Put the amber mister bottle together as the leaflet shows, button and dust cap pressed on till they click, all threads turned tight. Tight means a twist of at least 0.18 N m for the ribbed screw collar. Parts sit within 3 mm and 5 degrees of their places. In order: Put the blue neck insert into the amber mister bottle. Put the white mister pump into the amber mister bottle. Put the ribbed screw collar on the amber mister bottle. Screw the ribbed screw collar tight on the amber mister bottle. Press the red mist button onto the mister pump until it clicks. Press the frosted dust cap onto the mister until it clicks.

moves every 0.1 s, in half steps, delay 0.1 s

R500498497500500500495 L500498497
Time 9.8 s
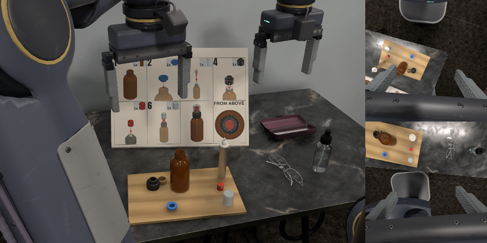C529 R550569425500600500590500543110e602517367 L486567392500600500410500456110e467515316

R493510497 L497506500498496496500
R478528495500500500490 L495516506496492489495
R467544494 L490528512492486484500
R461550494500500500494 L485538516492480478491
R459550493 L483544517490476474500
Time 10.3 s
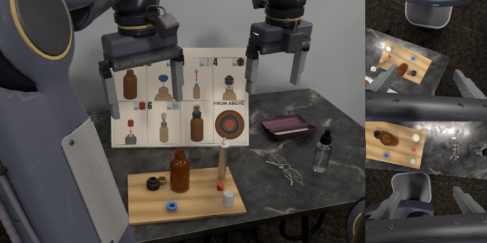C529 R545576424500600500590500543094e601517369 L485572394509599496414506449101e466516318

R461550492500500500495 L483542517488476473497
R461552492 L484544520488476473500
R459552493502500501494 L484542520490476474496
R459552493 L484542520489476476500
R459552493500500500495 L483542522490478474497
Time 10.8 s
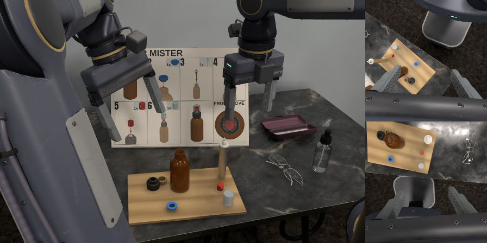C529 R532592423500600500590500543083e595518378 L480585401538592490434520428094e462519329

R459552493 L483542522488478473500
R459550493502500501494 L483542522488476473496
R461550494502500501500 L483540522490476474500
R461552494500500500494 L483540522490476474497
R461552494 L484540523488476473500
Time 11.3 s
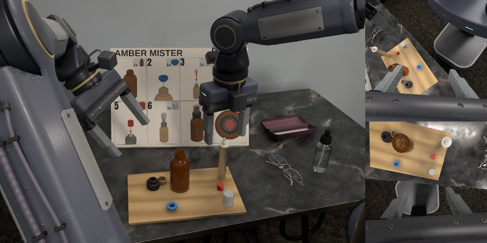C529 R521607422501600500590500543066e586521387 L475597407562578492457525413084e454526339

R459552493500500500495 L483540525488476473496
R461550492 L483538525489476476500
R461552494500500503494 L481540523489476476497
R461552494 L481540523490476474500
R461552494500500500494 L482540526490476474496
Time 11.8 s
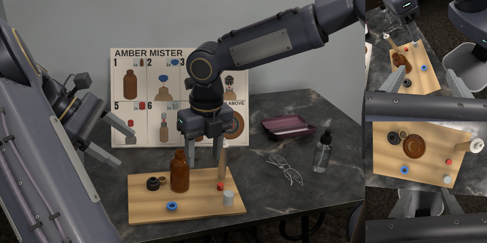C529 R510622421500600500590500543055e574526396 L470608415580560500484522404077e445537348

R459552493 L482540526488476473500
R459552493502500501495 L480540525488476473497
R461552494 L480540525488476473500
R461552494500500500496 L479540527490476474497
R464546494 L479538527490478474500
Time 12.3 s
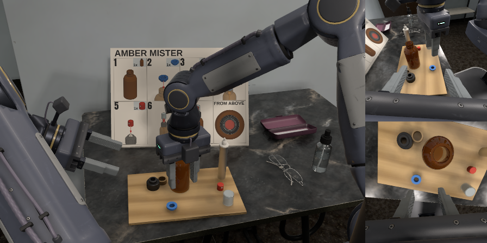C529 R499637420500600500590500543040e560533402 L464620422591539514511511401067e436552355

R469540493 L480536525489478476500
R480526497 L484532520491480480500
R494510498 L488524516494484485500
R501500498 L495512509497490490500
L499504504498496496497
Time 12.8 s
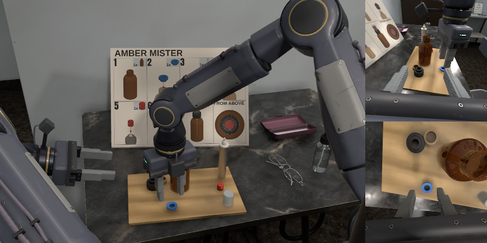C529 R494643419501600500590500543040e554537404 L459627428593524527527501404067e430563357

L503500500500500500497
L501498498500500500497
L501498498500500500497
L501498498
hold
hold
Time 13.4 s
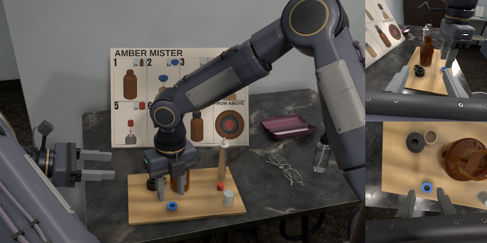C529 R494643419500600500590500543040e555537404 L459628428593524527527500404064e430564357

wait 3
L504496498
R504498498
hold
R501498498
hold
R501500498
R504512498e500510510
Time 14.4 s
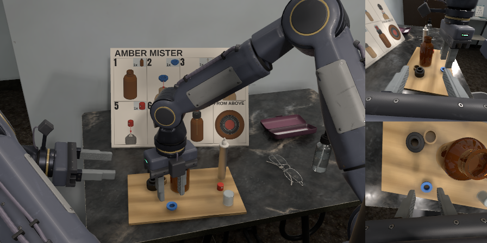C529 R494643419500600500590500543040e555536404 L460627428593524527527500404064e430563357

R504524498
R503528500502500501500
R502526497
R502520497
R503512500500500500482
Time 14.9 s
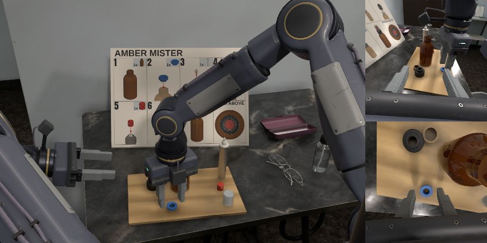C529 R494649419500600500590500543040e553539406 L460627428593524527527500404064e430563357

R502508501
R500506500
R501502498
hold
hold
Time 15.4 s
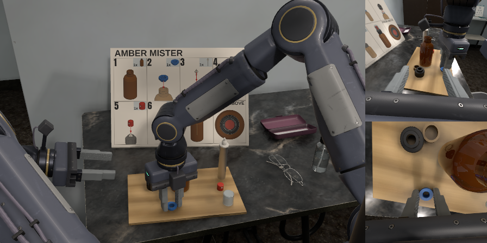C529 R494651419500600500590500543025e552540406 L460627428593524527527500404064e430563357

hold
hold
R501474498
R501444498
R501418498
R503402502
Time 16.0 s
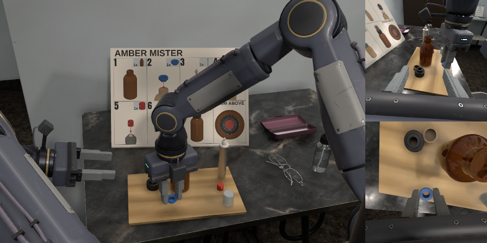C529 R494643419500600500590500543025e554537405 L460627428593524527527500404064e430563357

R506398518
R508404535
R514428560
R518454576
R518476573
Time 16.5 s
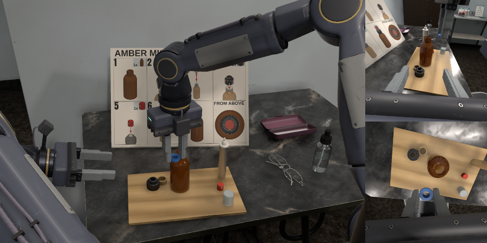C529 R497619431500600500590500543025e564531401 L460627428593524527527500404064e430563357

R515492555
R507500526
R504500508
hold
R501498498
R501500498
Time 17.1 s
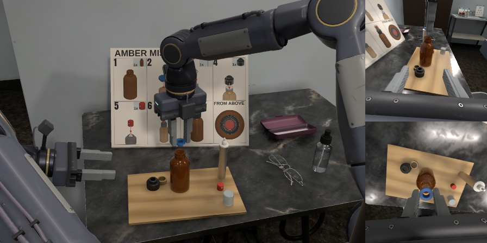C529 R499618438500600500590500543025e564533403 L460627428593524527527500404064e430563357

R501510498e501508511
R502522497
R502524497
R501520498
R501516498
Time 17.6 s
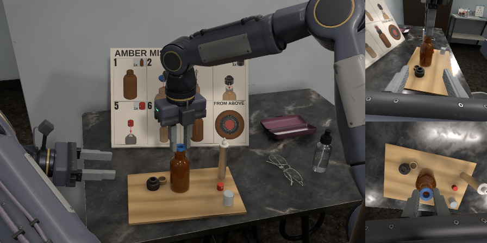C529 R499623438500600500590500543025e564535405 L460627428593524527527500404064e430563357

R501512498
hold
hold
R501500498500500500515
hold
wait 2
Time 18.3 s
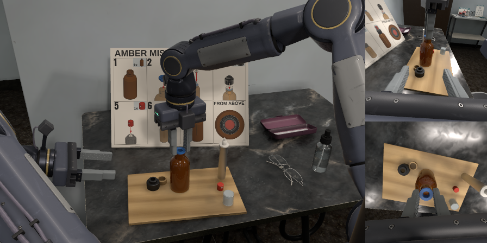C529 R499624438500600500590500543026e564535406 L460627428593524527527500404064e430563357

hold
R501502498
R501500498
R504484498
R510466503500500500497
R531460512
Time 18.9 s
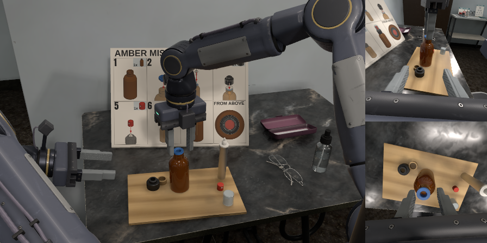C529 R499623438500600500590500543040e564535405 L460627428593524527527500404064e430563357

R556468519500500500494
R574482526
R579498530500500500496
R576504530
R573504527
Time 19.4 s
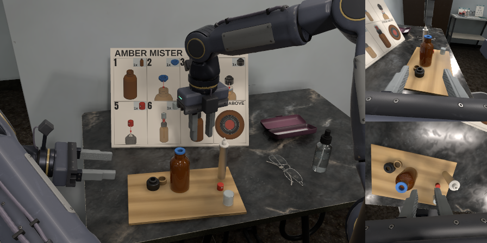C529 R516617445500600500590500543031e577530402 L460627428593524527527500404064e430563357

R553502520
R540502514500500500500
R521502506
hold
hold
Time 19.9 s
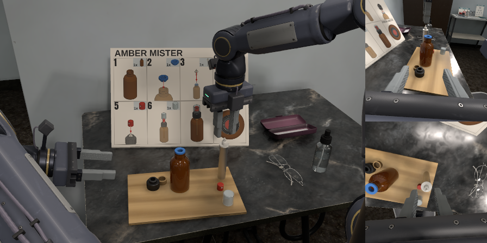C529 R527618449500600500590500543031e582530401 L460627428593524527527500404064e430563357

R501498498
R501500498
R501514498
R500530497
R500532497
R501524498500500500478
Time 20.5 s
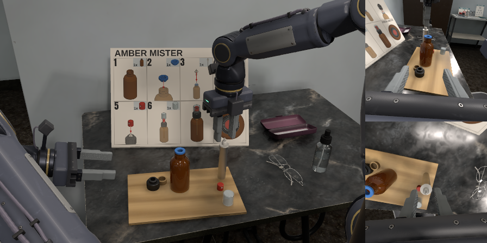C529 R527623449500600500590500543031e581531403 L460627428593524527527500404064e430563357

R501514498
R501506498
hold
R501500498
hold
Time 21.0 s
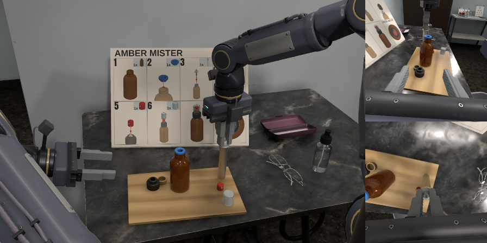C529 R527625449500600500590500543011e581531404 L460627428593524527527500404064e430563357

hold
R500500497500500500497
hold
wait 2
R501474498500490500500
R501446498500480500500
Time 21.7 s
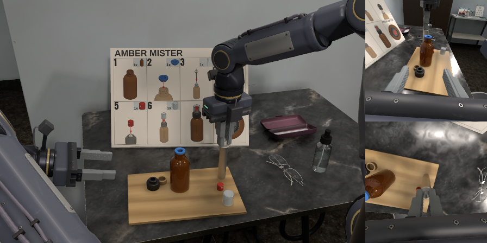C529 R527624449500600500589500546011e581531403 L460627428593524527527500404064e430563357

R501418498500472500500
R501404498500466500500
R501394498500462500500
R500396497500460500500e512494489
R486416492500462500500
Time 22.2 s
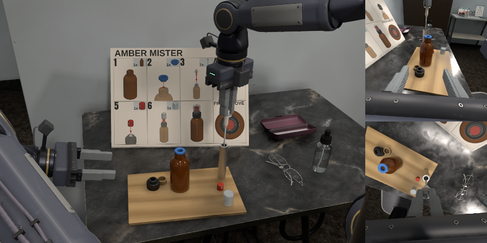C529 R526598449500600500569500572011e585527397 L460627428593524527527500404064e430563357

R472438488500464500500
R446470478500462500500 L501498498
R425498468500462500500
R413516464500462500500
R416522464500466500500
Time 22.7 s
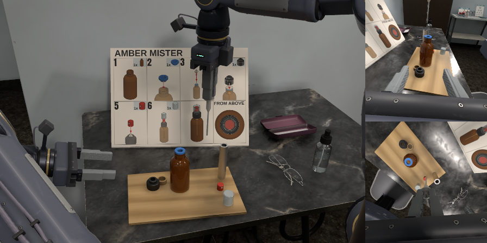C529 R510591443500600500539500592011e577529400 L460627428593524527527500404064e430563357

R433520469500472500500
R452512477502480501500
R476506488502490501500
hold
R503500500
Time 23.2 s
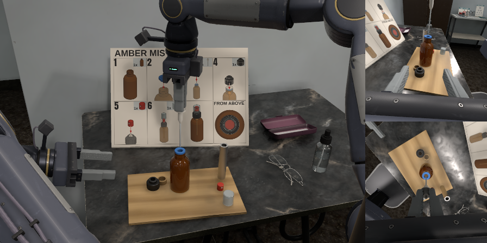C529 R499595438500600500524500597011e569531403 L460627428593524527527500404064e430563357

hold
R501502498
R501518498
R501538498
R501556498
R501566498
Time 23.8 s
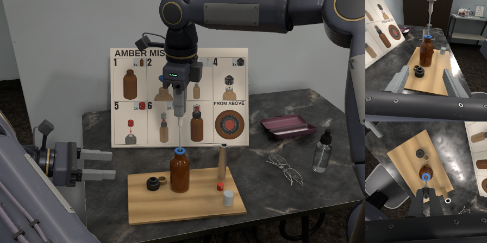C529 R499601438500600500525500597011e569533404 L460627428593524527527500404064e430563357

R501566498
R503560500
R503550500
R501538498
R500532497
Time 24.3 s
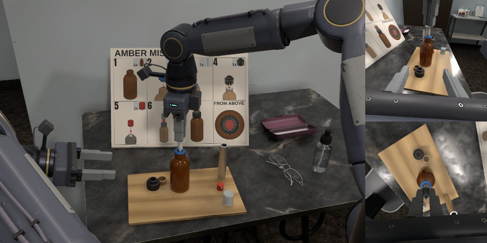C529 R499617438500600500525500597011e567536407 L460627428593524527527500404064e430563357

R501526498500500500519e498514516
R503516500e500512513
R501508498
hold
hold
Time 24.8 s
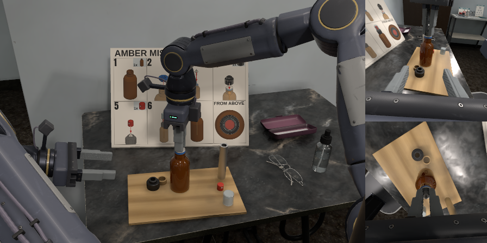C529 R499622438500600500525500597013e567538409 L460627428593524527527500404064e430563357

hold
hold
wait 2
R500488500500490500500
R496478499500480500505
R481484498500472500500
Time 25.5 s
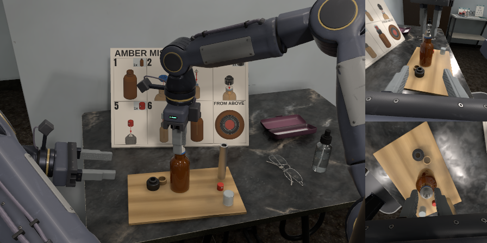C529 R498621438500600500522500598030e567538409 L460627428593524527527500404064e430563357

R466496498500466500511
R453512498500462500500
R450522498500462500515
R454530497500462500500
R461536497500462500500
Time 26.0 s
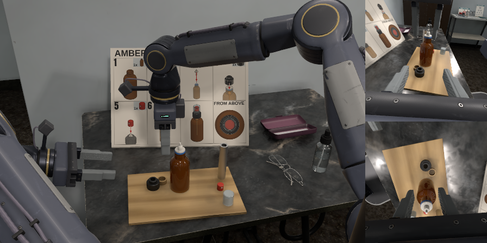C529 R489622438500600500490500600045e560543412 L460627428593524527527500404064e430563357

R473544499499460502500
R483548499500462503500
R493552499502464501500
R500554497500464500503
R501546498500472500500
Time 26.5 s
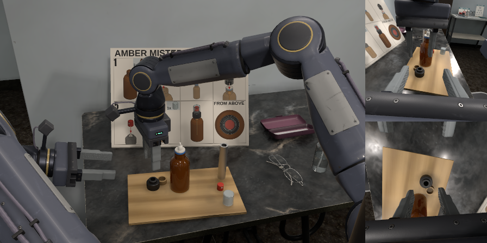C529 R481636438500600500452500588045e553553417 L460627428593524527527500404064e430563357

R503532500502480501500
R501516498
R501504498500496500500
hold
hold
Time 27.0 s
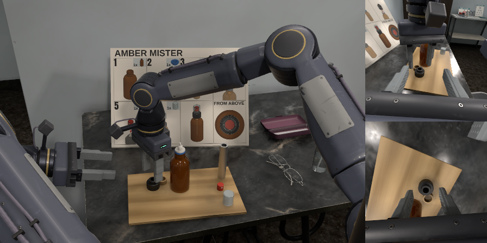C529 R481643438500600500441501581048e552555418 L460627428593524527527500404064e430563357

hold
hold
R503510500
R503524500
R503532500
R501530498
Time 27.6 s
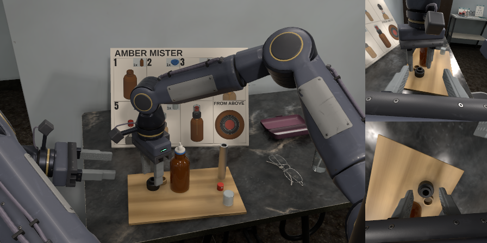C529 R481646438500600500441500581048e552557419 L460627428593524527527500404064e430563357

R501524498502502501500
R504518498502502501479
R504510498500500500500
R501506498
hold
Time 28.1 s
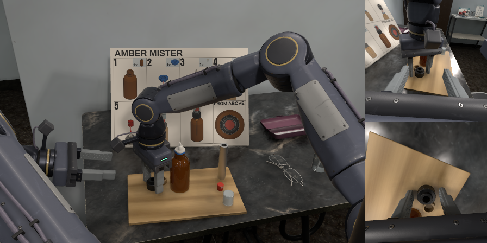C529 R482651438500600500442500581047e551559420 L460627428593524527527500404064e430563357

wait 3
R503498500500500500493
R503498500500500500504
hold
R501498498
R501486498500496500500 L497506498
R501464498500490500500e510494500 L491518495
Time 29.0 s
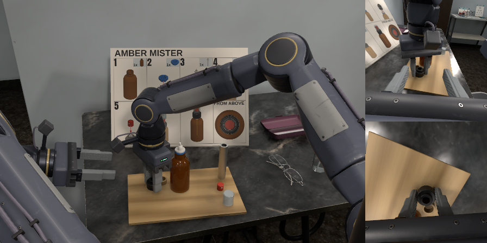C529 R482652438500600500442500581032e550559420 L460627428593524527527500404064e430563357

R501440498500484500500 L508522499
R503420500500478500500 L547516509
R501404498500474500500 L576510517
R501400498500474500500 L587506523
R501402498500474500500 L584506523
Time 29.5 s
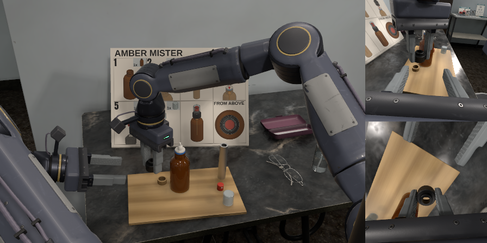C529 R482632438500600500427500569032e555551417 L470632430594523526527500404064e433564361

R501400498500472500500 L581506521
R510402497500472500500 L566504517
R521404499500472500500 L550504512
R540414498500472500500e535476492 L531502507
R561426500500470500500
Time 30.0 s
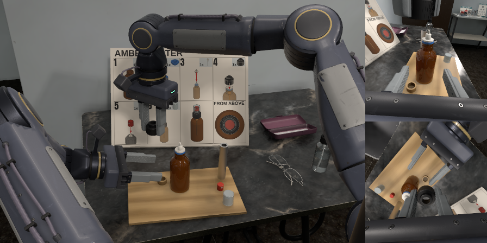C529 R484605438500600500412500547032e560543412 L487634435594523526527500404064e438564365

R568456501500468500500
R561494500498468499500 L501498498
R541536500498468499500
R520568501500472500500
R507574498500476500500
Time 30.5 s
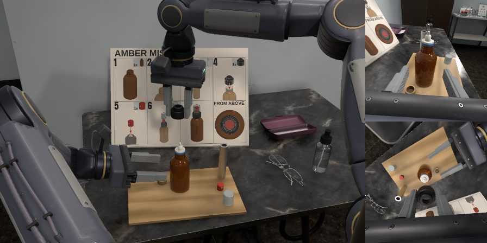C529 R499603438500600500402500519032e573541413 L488634435593524527527500404064e438564365

R501558498500482500500
R500536497500490500500
R501514498
R501502498
hold
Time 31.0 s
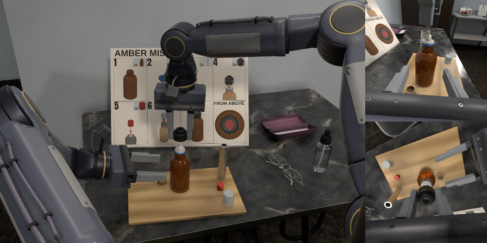C529 R499614438500600499400500508032e573544415 L488634435593524527527500404064e438563365

hold
R501498498
L503500500
L513502503
L527506508
L535508510
L542510511
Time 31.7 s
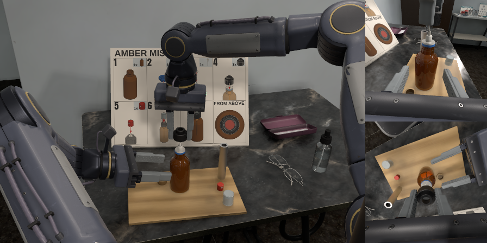C529 R499614438500600499400500508032e573544415 L493635437594524526527500404064e440565367

L541508510
L534508509e520504516
L525504504e517502514
L517502504499500502478e509502507
L509502502
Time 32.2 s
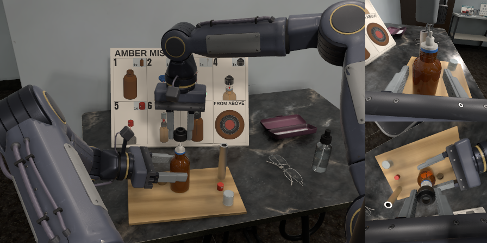C529 R499614438500600499400500508032e573543415 L501637439593524526527500404064e444565370

L507500501502500501500
hold
hold
hold
hold
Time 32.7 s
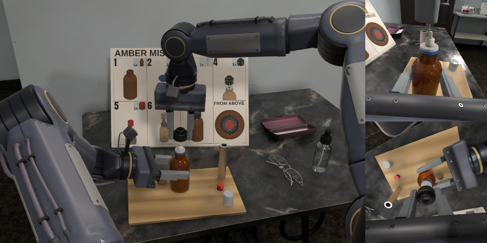C529 R499614438500600499400500508032e573544415 L502638439593524526527500404049e444566371

L500498497500500500492
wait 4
L498498499
hold
hold
hold
R500518497
R497536498
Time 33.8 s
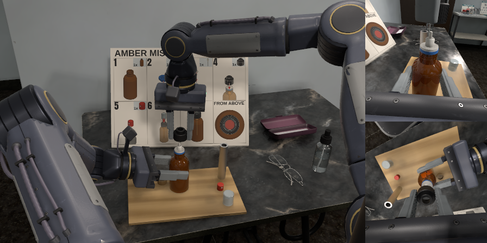C529 R499616438500600499400500508032e573544415 L502638439593524526527500404049e444566370

R497540498
R500534497
R501526496502500501500
R501518498
R501508498
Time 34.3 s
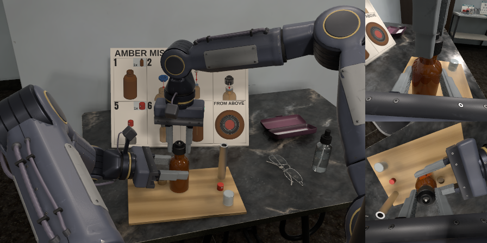C529 R498625438500600500400500508032e572547417 L502638439593524526527500404049e444566370

hold
hold
R501500498500526500500
R500500500500554500500e494498498
R501502498500578500500
R501502498500596500500
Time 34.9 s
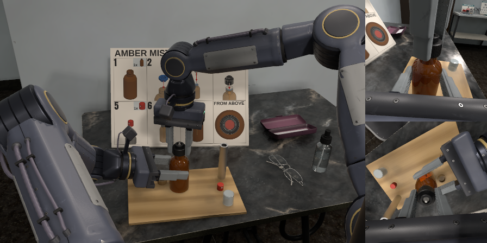C529 R498625438500600500404500527032e571546417 L502638439593524526527500404049e444566371

R501502498500602500500
R501502498500602500500
R501502498500604500500
R501502498500604500500e487488487
R501502498500604500500
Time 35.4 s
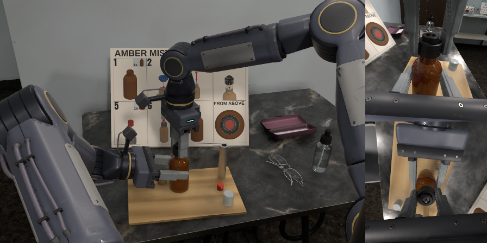C529 R498625438500600500473500596032e568540412 L502638439593524526527501404049e444566371

R501502498500606500500
R501502498500604500500
R501500498500604500500
R502500497500604500500
R502500497502604501500e486490486
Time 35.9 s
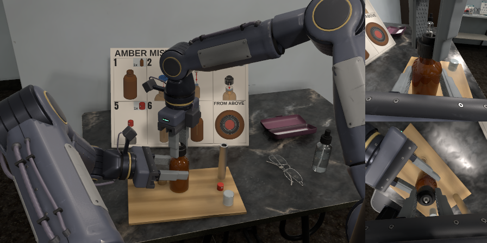C529 R498625438500600500566500575032e563536406 L502638439593524526527500404049e444566371

R502500497502602501500
R501502498500604500500
R500502497500604500500
R500502497500604500500
R501500496500604500500
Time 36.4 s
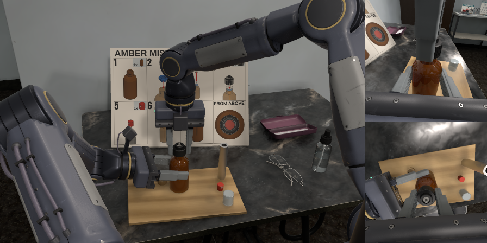C529 R498625438500600501600500498032e560533402 L502638439593524526527501404049e444566371

R500500497500602500500
R500502497502604501500
R500500497502602501511e483494486
R500500497502588501500
R500500497500564500500
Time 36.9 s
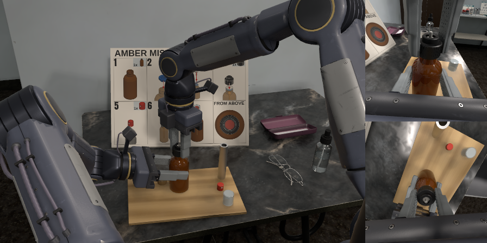C529 R499625438501600501547500412032e554530396 L501638439593524527527501404049e444566371

R500500497500536500500
R501498498502512501500
hold
hold
hold
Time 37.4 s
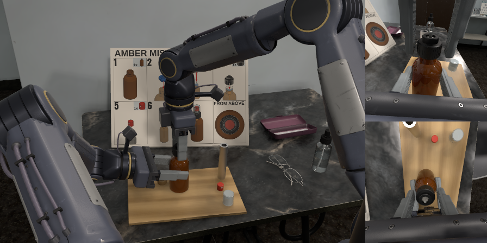C529 R498625438500600501525501403043e553530395 L502638439593524526527500404049e444566371

hold
R500500500500474500500
R500500500500446500500
R501498498500424500500
R501498498500406500500
R501498498500398500500
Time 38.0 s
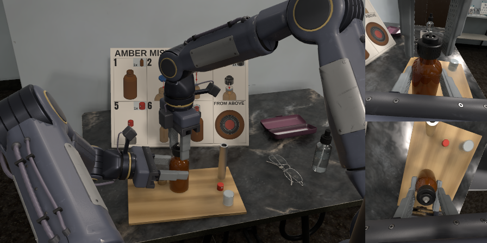C529 R498625438500600501565501424043e556531398 L502638439593524526527500404049e444566371

R501498498500398500500
R501498498500398500500
R501500498500398500500
R501500498501398498500
R501498498501398498500e516518525
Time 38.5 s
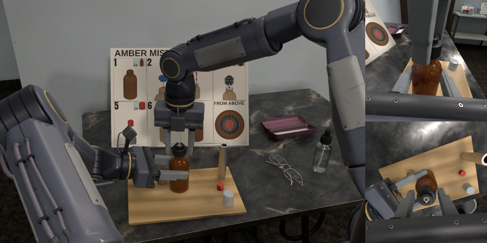C529 R498625438499600501600501501043e560533402 L502638439593524526527500404049e444566371

R500498497498400499500
R501500498498398499500
R501500498500398500500
R501498498500398500500
R501498498500398500500
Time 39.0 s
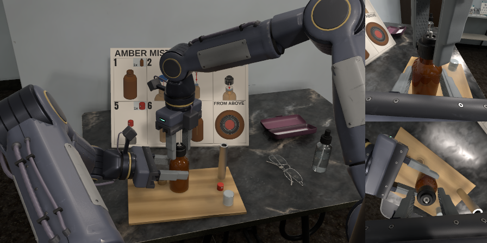C529 R498625438500600500557500582043e565537408 L502638439593524526527500404049e444566371

R500498497500398500500
R500500497500396500500
R501500498500398500500e513524523
R501500498500398500500
R501498498500398500500
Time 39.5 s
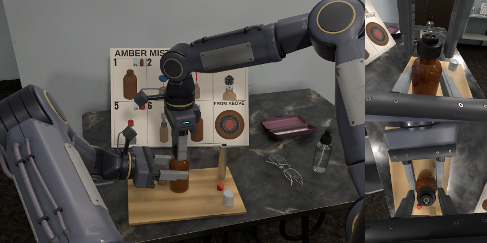C529 R498625438500600500455500589043e569543414 L502638439593524526527500404049e444566370

R502498497501398498500
R501498498500400500500
R501498498500398500500
R501500498500402500484e509526520
R501500498500416500500
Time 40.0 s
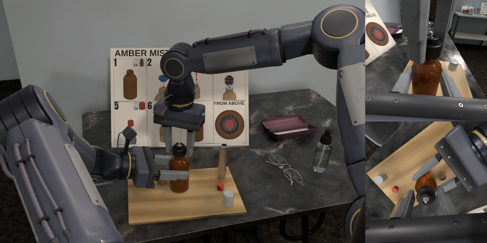C529 R498625438500600500403500524043e571546417 L502638439593524526527500404049e444566370

R501498498500436500500
R500498497500464500500
R500500497500488500500
hold
R501500498500500500493
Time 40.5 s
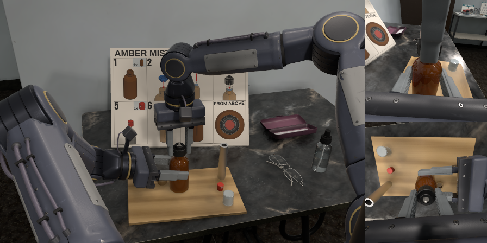C529 R498625438500600500403500475033e572549419 L502638439593524527527500404049e444566370

hold
R501500498500500500504
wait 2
R500500497500526500500
R500500497500554500500
R500500497500578500500
R501500498502594501500
R501500498502602501500e492486488
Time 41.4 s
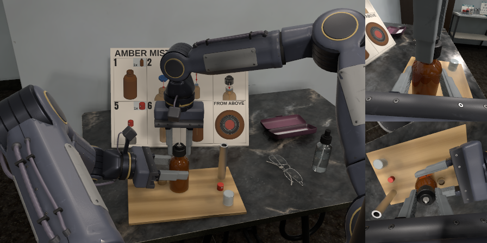C529 R498625438501600500401501510033e571547418 L502638439593524526527500404049e444566371

R500500497500602500500
R501500498500604500500
R501500498502602501500
R501500498502600501500
R501500498500604500500
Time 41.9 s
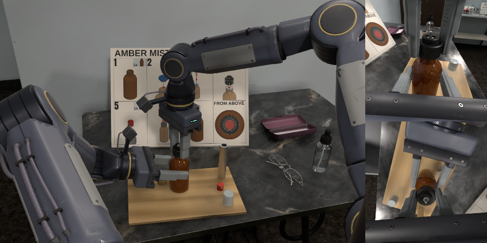C529 R498625438500600500459500591033e568541412 L502638439593524526527501404049e444566370

R501500498500604500500
R501500498502602501500e487488487
R501500498502602501500
R501500498500604500500
R501500498500604500500
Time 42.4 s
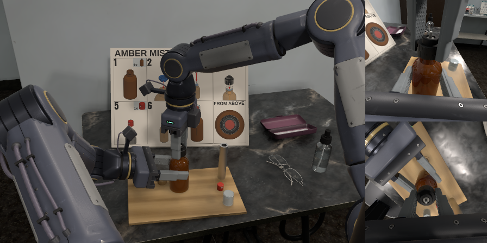C529 R498626438500600500552500585033e565537408 L502638439593524526527501404049e444566371

R500500497500604500500
R501500498501600498500
R501500498501602498500
R501500498502600501500e484492488
R501500498502602501500
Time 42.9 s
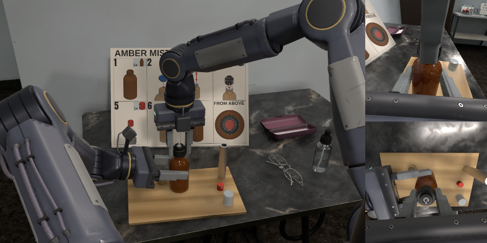C529 R498626438500600500600500505033e560533403 L502638439593524526527500404049e444566371

R501500498500600500500
R500500497500600500500
R500500497500604500500
R500500497500600500511
R501500498500582500500
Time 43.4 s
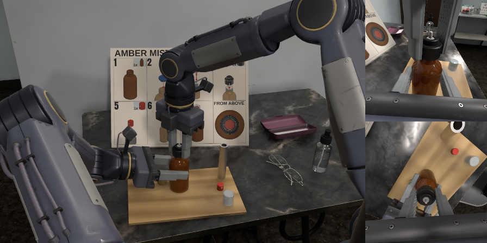C529 R498626438500600500568500426033e556531398 L502638439593524526527500404049e444566371

R501500498500564500500
R501500498500536500500
hold
R501498498502502501500
hold
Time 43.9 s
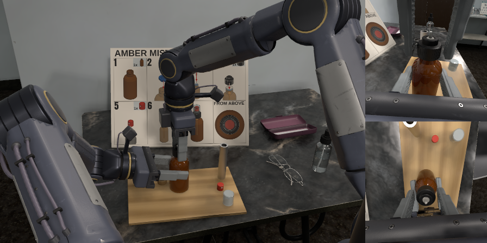C529 R498626438500600500525500403044e553530395 L502638439593524526527500404049e444566371

hold
hold
R501498498500474500500
R501498498500446500500e512510517
R501498498500422500500
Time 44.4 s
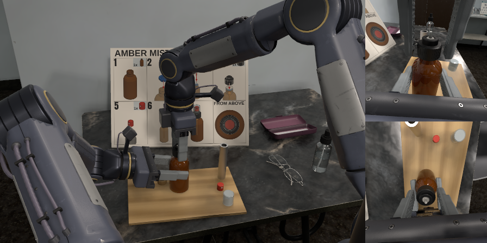C529 R498626438500600501538501408044e554530396 L502638439593524526527500404049e444566371

R501498498501406498500
R501498498501400498500
R501500498498400499500
R501500498498398499500
R501498498500396500500
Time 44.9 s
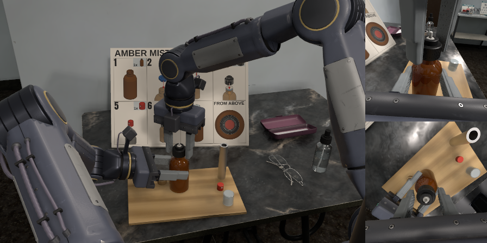C529 R498626438500600501593500462044e558532400 L502638439593524526527500404049e444566370

R501498498500396500500e520516526
R501498498500398500500
R501500498500400500500
R500500497500398500500
R501500498500398500500
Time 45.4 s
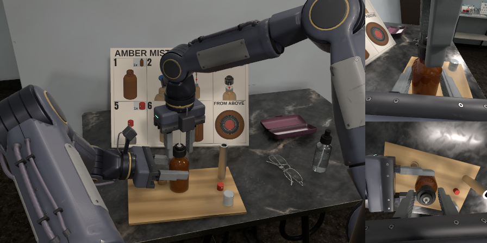C529 R498626438500600501578500563044e564536407 L502638439593524526527500404049e444566370

R501498498500398500500
R501498498500400500500
R501498498501398498500e511522524
R501500498501398498500
R501500498500398500500
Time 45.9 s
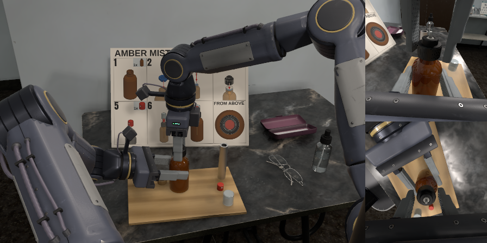C529 R498626438500600500492500600044e568541412 L502638439593524526527500404049e444566370

R501498498500400500500
R500498497500400500500
R501500498500400500500
R501500498500396500500
R501498498501400498500e507526521
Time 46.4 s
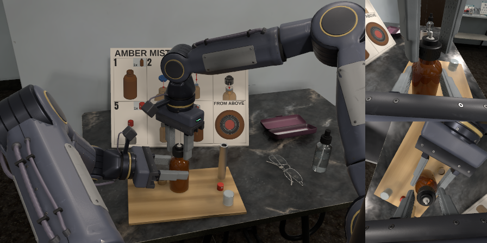C529 R499626438500600500414500550044e571545417 L502638439593524526527500404049e444566370

R501498498501402498483
R501500498500414500500
R501498498500434500500
R500498497500464500500
hold
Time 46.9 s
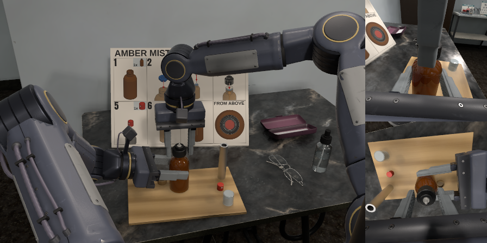C529 R499626438500600500403500476033e573550420 L502638439593524526527500404049e444566371

hold
R501500498500500500500
R501500498500500500493
R501500498500500500504
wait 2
R501500498500526500500
R501500498500556500500
R501500498500578500500
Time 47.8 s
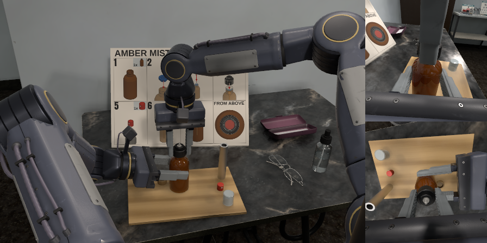C529 R499626438500600500400500495032e572548419 L502638439593525526527500404049e444565371

R500500497500594500500
R501500498500600500500e490486490
R501500498500604500500
R501500498500606500500
R501500498500604500500
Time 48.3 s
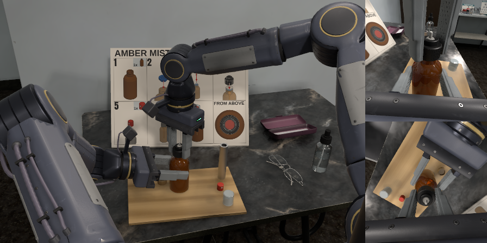C529 R498626438500600500436500577032e569543415 L502638439593525526527500404049e444565371

R501500498502604501500
R501500498502604501500
R501500498500604500500e487490487
R501500498500602500500
R501500498500602500500
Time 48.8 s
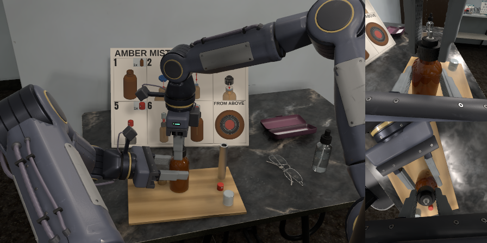C529 R498626438500600500519500598032e567539411 L502638439593525526527501404049e444565371

R501500498500606500500
R501500498500604500500
R501500498500602500500
R500500497501604498500
R501500496501602498500e484492485
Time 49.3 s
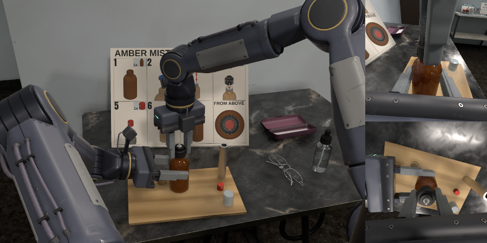C529 R498626438500600500592500539032e562535406 L502638439593524526527501404049e444566371

R501500496502604501500
R501500498502604501500
R501500498500604500500
R500500497500602500500
R500498497500586500500
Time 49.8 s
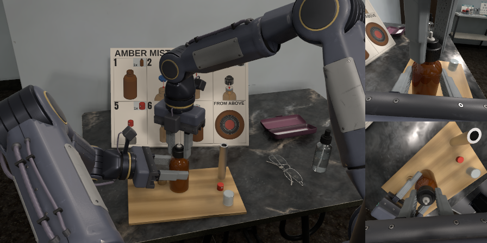C529 R498626438500600500579500439032e557532399 L502638439594524526526500404049e444566371

R501498498502570501500
R503498500502540501500
hold
R501498498500504500500
hold
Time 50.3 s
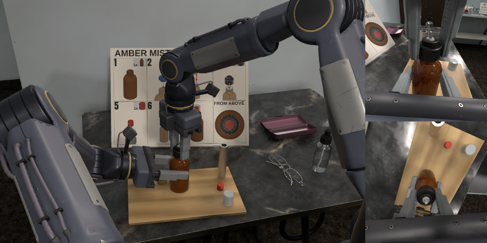C529 R499626438500600501556501417033e555531397 L502638439594524526526500404048e444566371

hold
R501498498500500500514
hold
hold
R501498498500502500500
hold
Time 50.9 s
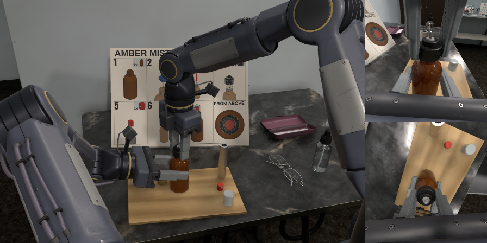C529 R499626438500600501556500417045e555531397 L502638439593524526527500404048e444566371

hold
R501496498
R501478498504492498500
R506456499507484495500
R516446500511476493500
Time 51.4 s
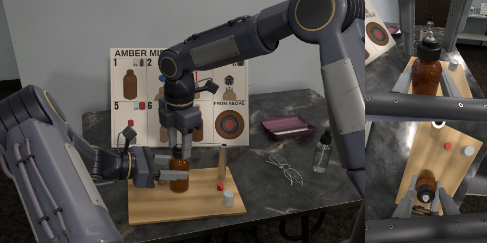C529 R499622438502600503560501420047e556529395 L502638439593524526527500404048e444566370

R526452500512472492495
R540470498513470490500
R555494498513468490490
R568522495513468490500
R575544496513468490493e538488494
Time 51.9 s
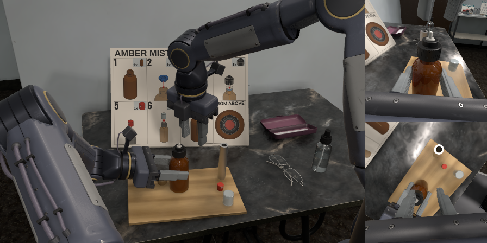C529 R511617438508598517581504441037e564523389 L502638439593524526527500404048e444566371

R569560497513468490500
R558568498513468490500
R542574498513468490500
R526574500512472492500
R513566500511478493500
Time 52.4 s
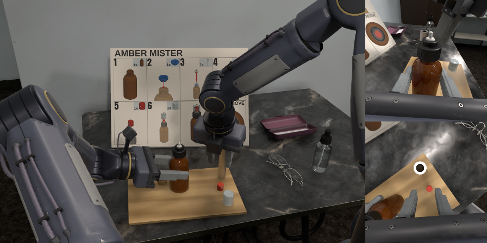C529 R524634438510595530594501466033e567523390 L502638439593524526527500404048e444566371

R504546498508484496500
R502524497504490498500
R501506498
hold
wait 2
R500510497
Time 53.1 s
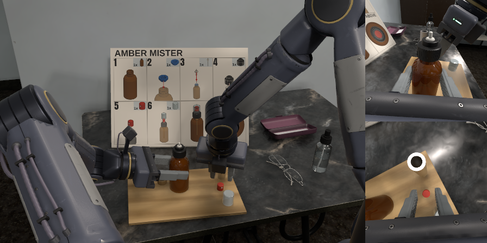C529 R525643438509593535597500476033e560525391 L502638439593524526527500404048e444566371

R501522496
R501526496
R500524497
R501520498
R501514498500502500467
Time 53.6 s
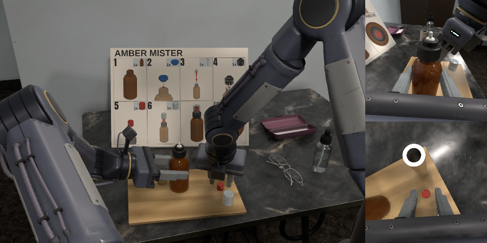C529 R525649437509593535597500476033e554528393 L502638439593524526527500404048e444566371

R501508498
R501506498
hold
hold
hold
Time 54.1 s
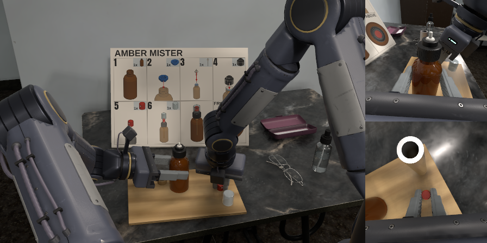C529 R525651437509593535597500475016e553529394 L502638439593524526527500404048e444566371

hold
R501476498
R498450499
R488426498
R477412500
R462408500
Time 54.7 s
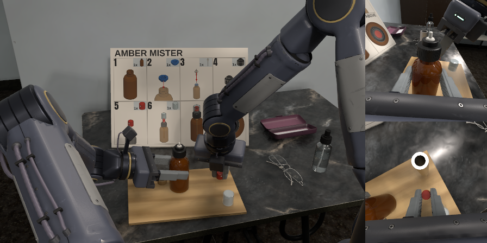C529 R523636438509593535597500475016e562523389 L502638439593524526527500404048e444566371

R450414498
R439420500e501498496
R432428502
R429430502
R434438499
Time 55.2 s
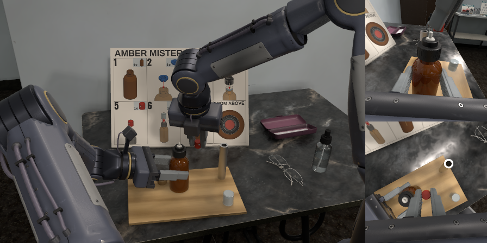C529 R506615438509593535597500475016e562522387 L502638439593524526527500404048e444566371

R454472499
R472506500
R487512500
hold
hold
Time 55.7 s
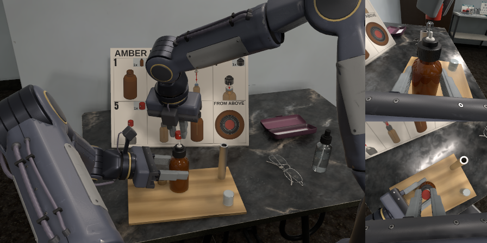C529 R498613438509593535597500475016e557524387 L502638439593524526527500404048e444566371

R503510500
R504522501
R504526501
R503522500
R501518498
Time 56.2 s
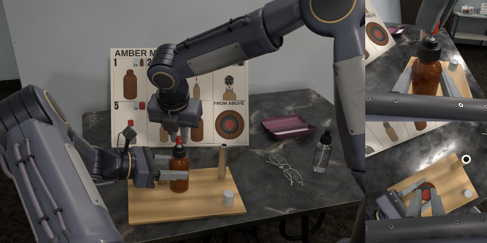C529 R499617439509593535597500475016e555525388 L502638439593524526527500404048e444566371

R503516500
R503522502
R503524502
R503526502
hold
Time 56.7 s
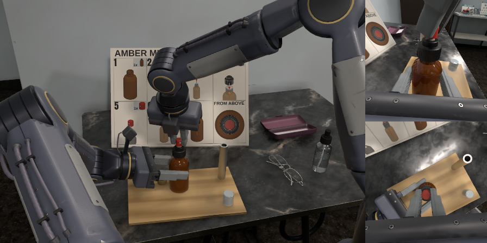C529 R499618439509593536597500475016e555525388 L502638439593524527527500404048e444566371

hold
R504516501
R504508498
R504500498
R502494497
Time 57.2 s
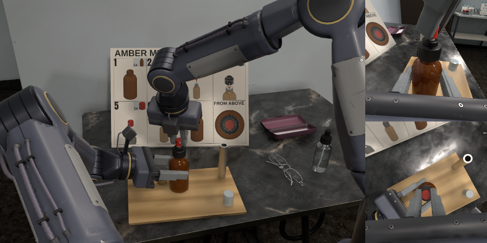C529 R499618439509593535597500475016e555525388 L502638439593524526527500404048e444566371

R502492497
hold
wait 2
R501494498500500500515
hold
hold
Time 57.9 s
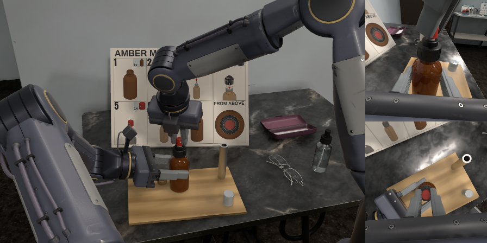C529 R499617439509593535597500475016e556525388 L502637439593524526527500404048e444565370

hold
hold
hold
R501496498
R502476497
R508454493499500502503
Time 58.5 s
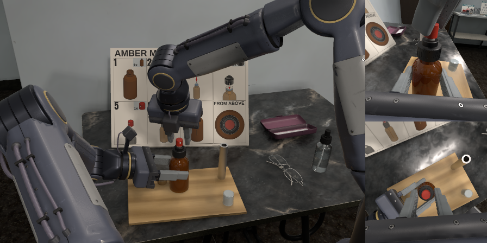C529 R499616439509593535597500475031e557524387 L502638439593524526527500404048e444566371

R532462485490498503500
R557486477481498505506
R569526471477500507500
R569562468478500505500
R569580468476500504500 L501500498
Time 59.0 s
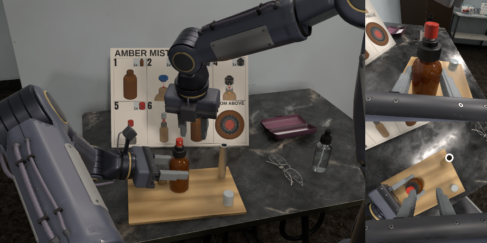C529 R511614433505597522597501476037e570521387 L502638439593524526527500404048e444566371

R565578470476500504504
R565578470478500505500
R560574473481500505500
R541564481486500504500
R519550489
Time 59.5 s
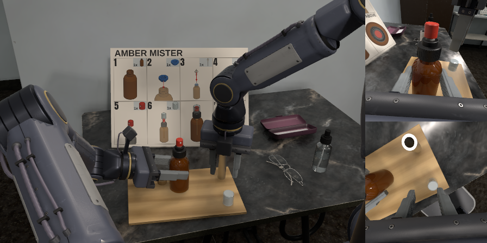C529 R528636426500600502597500476041e576524394 L502638439593524526527500404048e444566371

R507528495
hold
hold
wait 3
R498498499
hold
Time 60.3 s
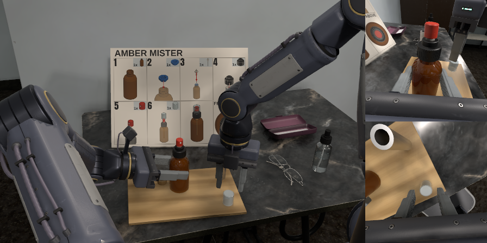C529 R529641425500600501597501476041e574525395 L502638439593524526527500404048e444566371

hold
hold
R500510497498500499500
R501522496
R500528497
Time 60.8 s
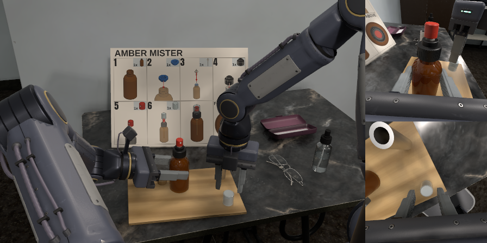C529 R529643425500600500597500476041e574526396 L502638439593524526527500404048e444566371

R500526497
R500518497
R501514498500500500460
R501508498
R501504498
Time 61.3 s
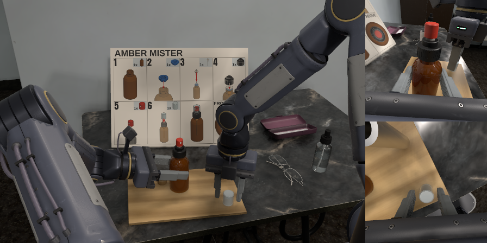C529 R529649425501600500597499476041e570528399 L502638439593524526527500404048e444566371

R501502498
hold
hold
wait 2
R500478500
R498454499
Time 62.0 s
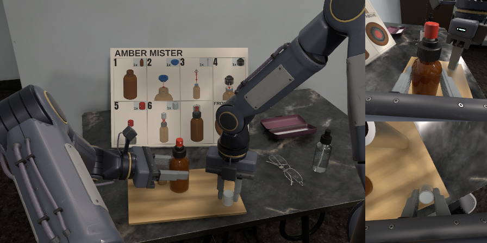C529 R529647425500600500597500476026e571528398 L502638439593524526527500404048e444566371

R493432502
R486418504e534480473
R474412510
R462414516
R451422520
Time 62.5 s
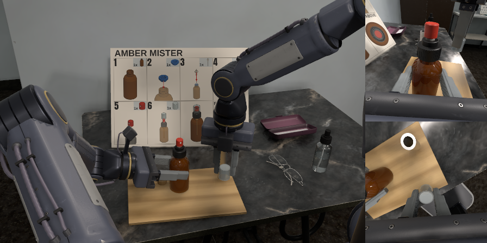C529 R523626427500600500597500476026e577523392 L502638439593524526527500404048e444566371

R443430523
R435438527
R431444529
R432448530
R435454527
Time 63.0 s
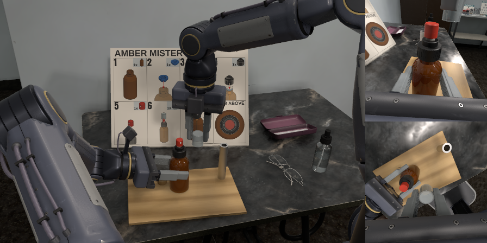C529 R507610434501600500597499476026e570525393 L502638439593524526527500404048e444566371

R455484518
R475512508
R491516505
hold
hold
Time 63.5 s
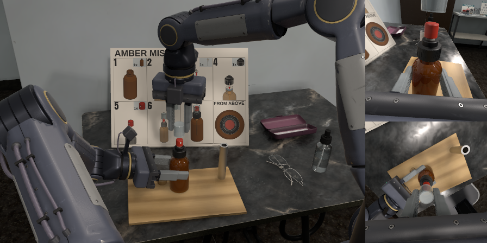C529 R498609438501600500597499476026e561529397 L502638439593524526527500404048e444566371

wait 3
R502500497
hold
hold
R501498498
hold
hold
R501516498
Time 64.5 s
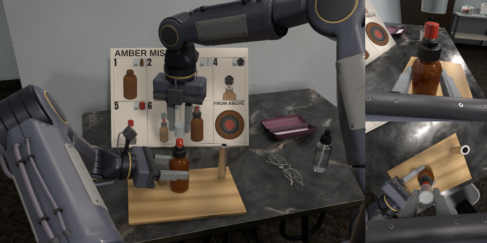C529 R499609438500600500597500476026e562528397 L502638439593524526527500404048e444566371

R501532498
R501536498
R501530498
R501524498
R501520498
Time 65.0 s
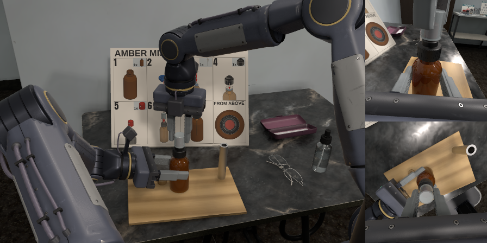C529 R499617438500600500597500476026e560530399 L502638439593524526527500404048e444566371

R501518498
R501516498
R501522498
R502528497
R502528497
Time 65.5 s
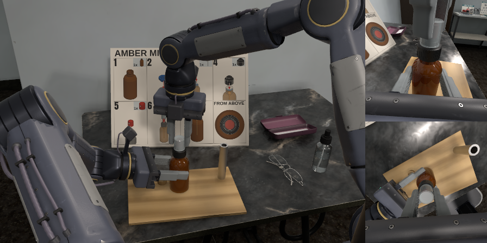C529 R499619438500600500597500476026e560530399 L502638439593524527527500404048e444566371

hold
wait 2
R504516498
R504508498
R502500497
R502494497
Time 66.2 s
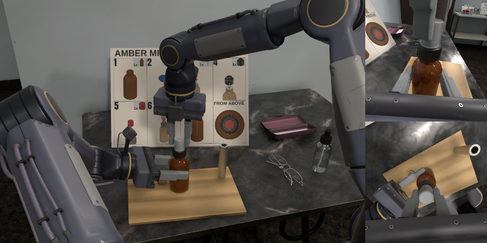C529 R499619438500600500597500476026e560530399 L502638439593524526527500404048e444566371

R502492497
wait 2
L498500499
hold
R501498498
R501500498500500500521 L498502499500500500515
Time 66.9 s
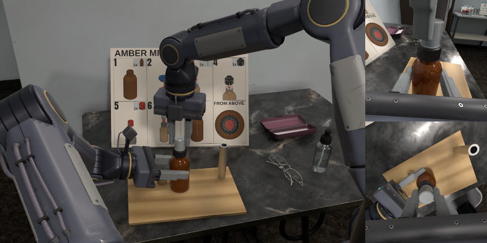C529 R499618438500600500597500476026e560530399 L502637439593524526527500404048e444565370

R501500498
hold
R501500498
hold
hold
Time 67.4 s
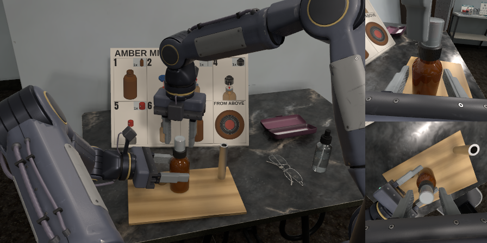C529 R499619438500600500597500476047e560530399 L502638439593524526527500404063e444566371

R501496498 L498496499
R505476494 L481492492
R510452488500500500507 L457486486
R517432478 L445478482
R525424472500500500512 L441474481
R529422470 L441470481
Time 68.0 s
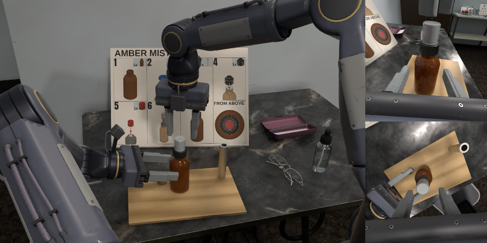C529 R501607435500600500597500476051e566525393 L492634436593524526527500404063e439563366

R529424470500500500504 L443466482
R523440475 L453468483
R515458484 L462476487
R507478491 L478486493
R504494495 L495494496
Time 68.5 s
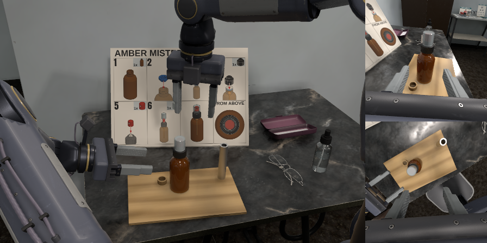C529 R507591429500600500597500476062e573521387 L478627433593524526527500404063e436559361

L501498498
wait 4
L503498500
hold
hold
L501500498
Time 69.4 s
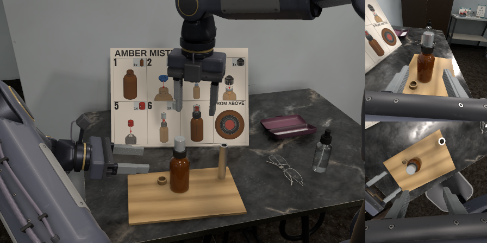C529 R507591429500600500597500476062e573521387 L478627433593524526527500404063e436559361

hold
hold
hold
hold
hold
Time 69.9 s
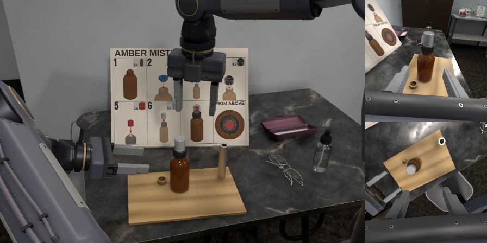C529 R507591429500600500597500476062e573521387 L478627433593524526527500404063e436559361

hold
hold
hold
hold
hold
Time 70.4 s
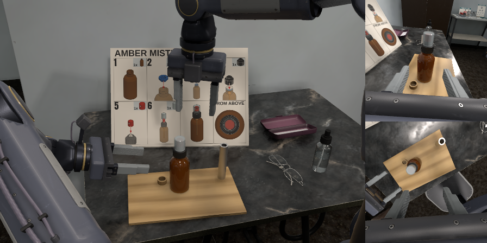C529 R507591429500600500597500476062e573521387 L478627433593524526527500404063e436559361

done
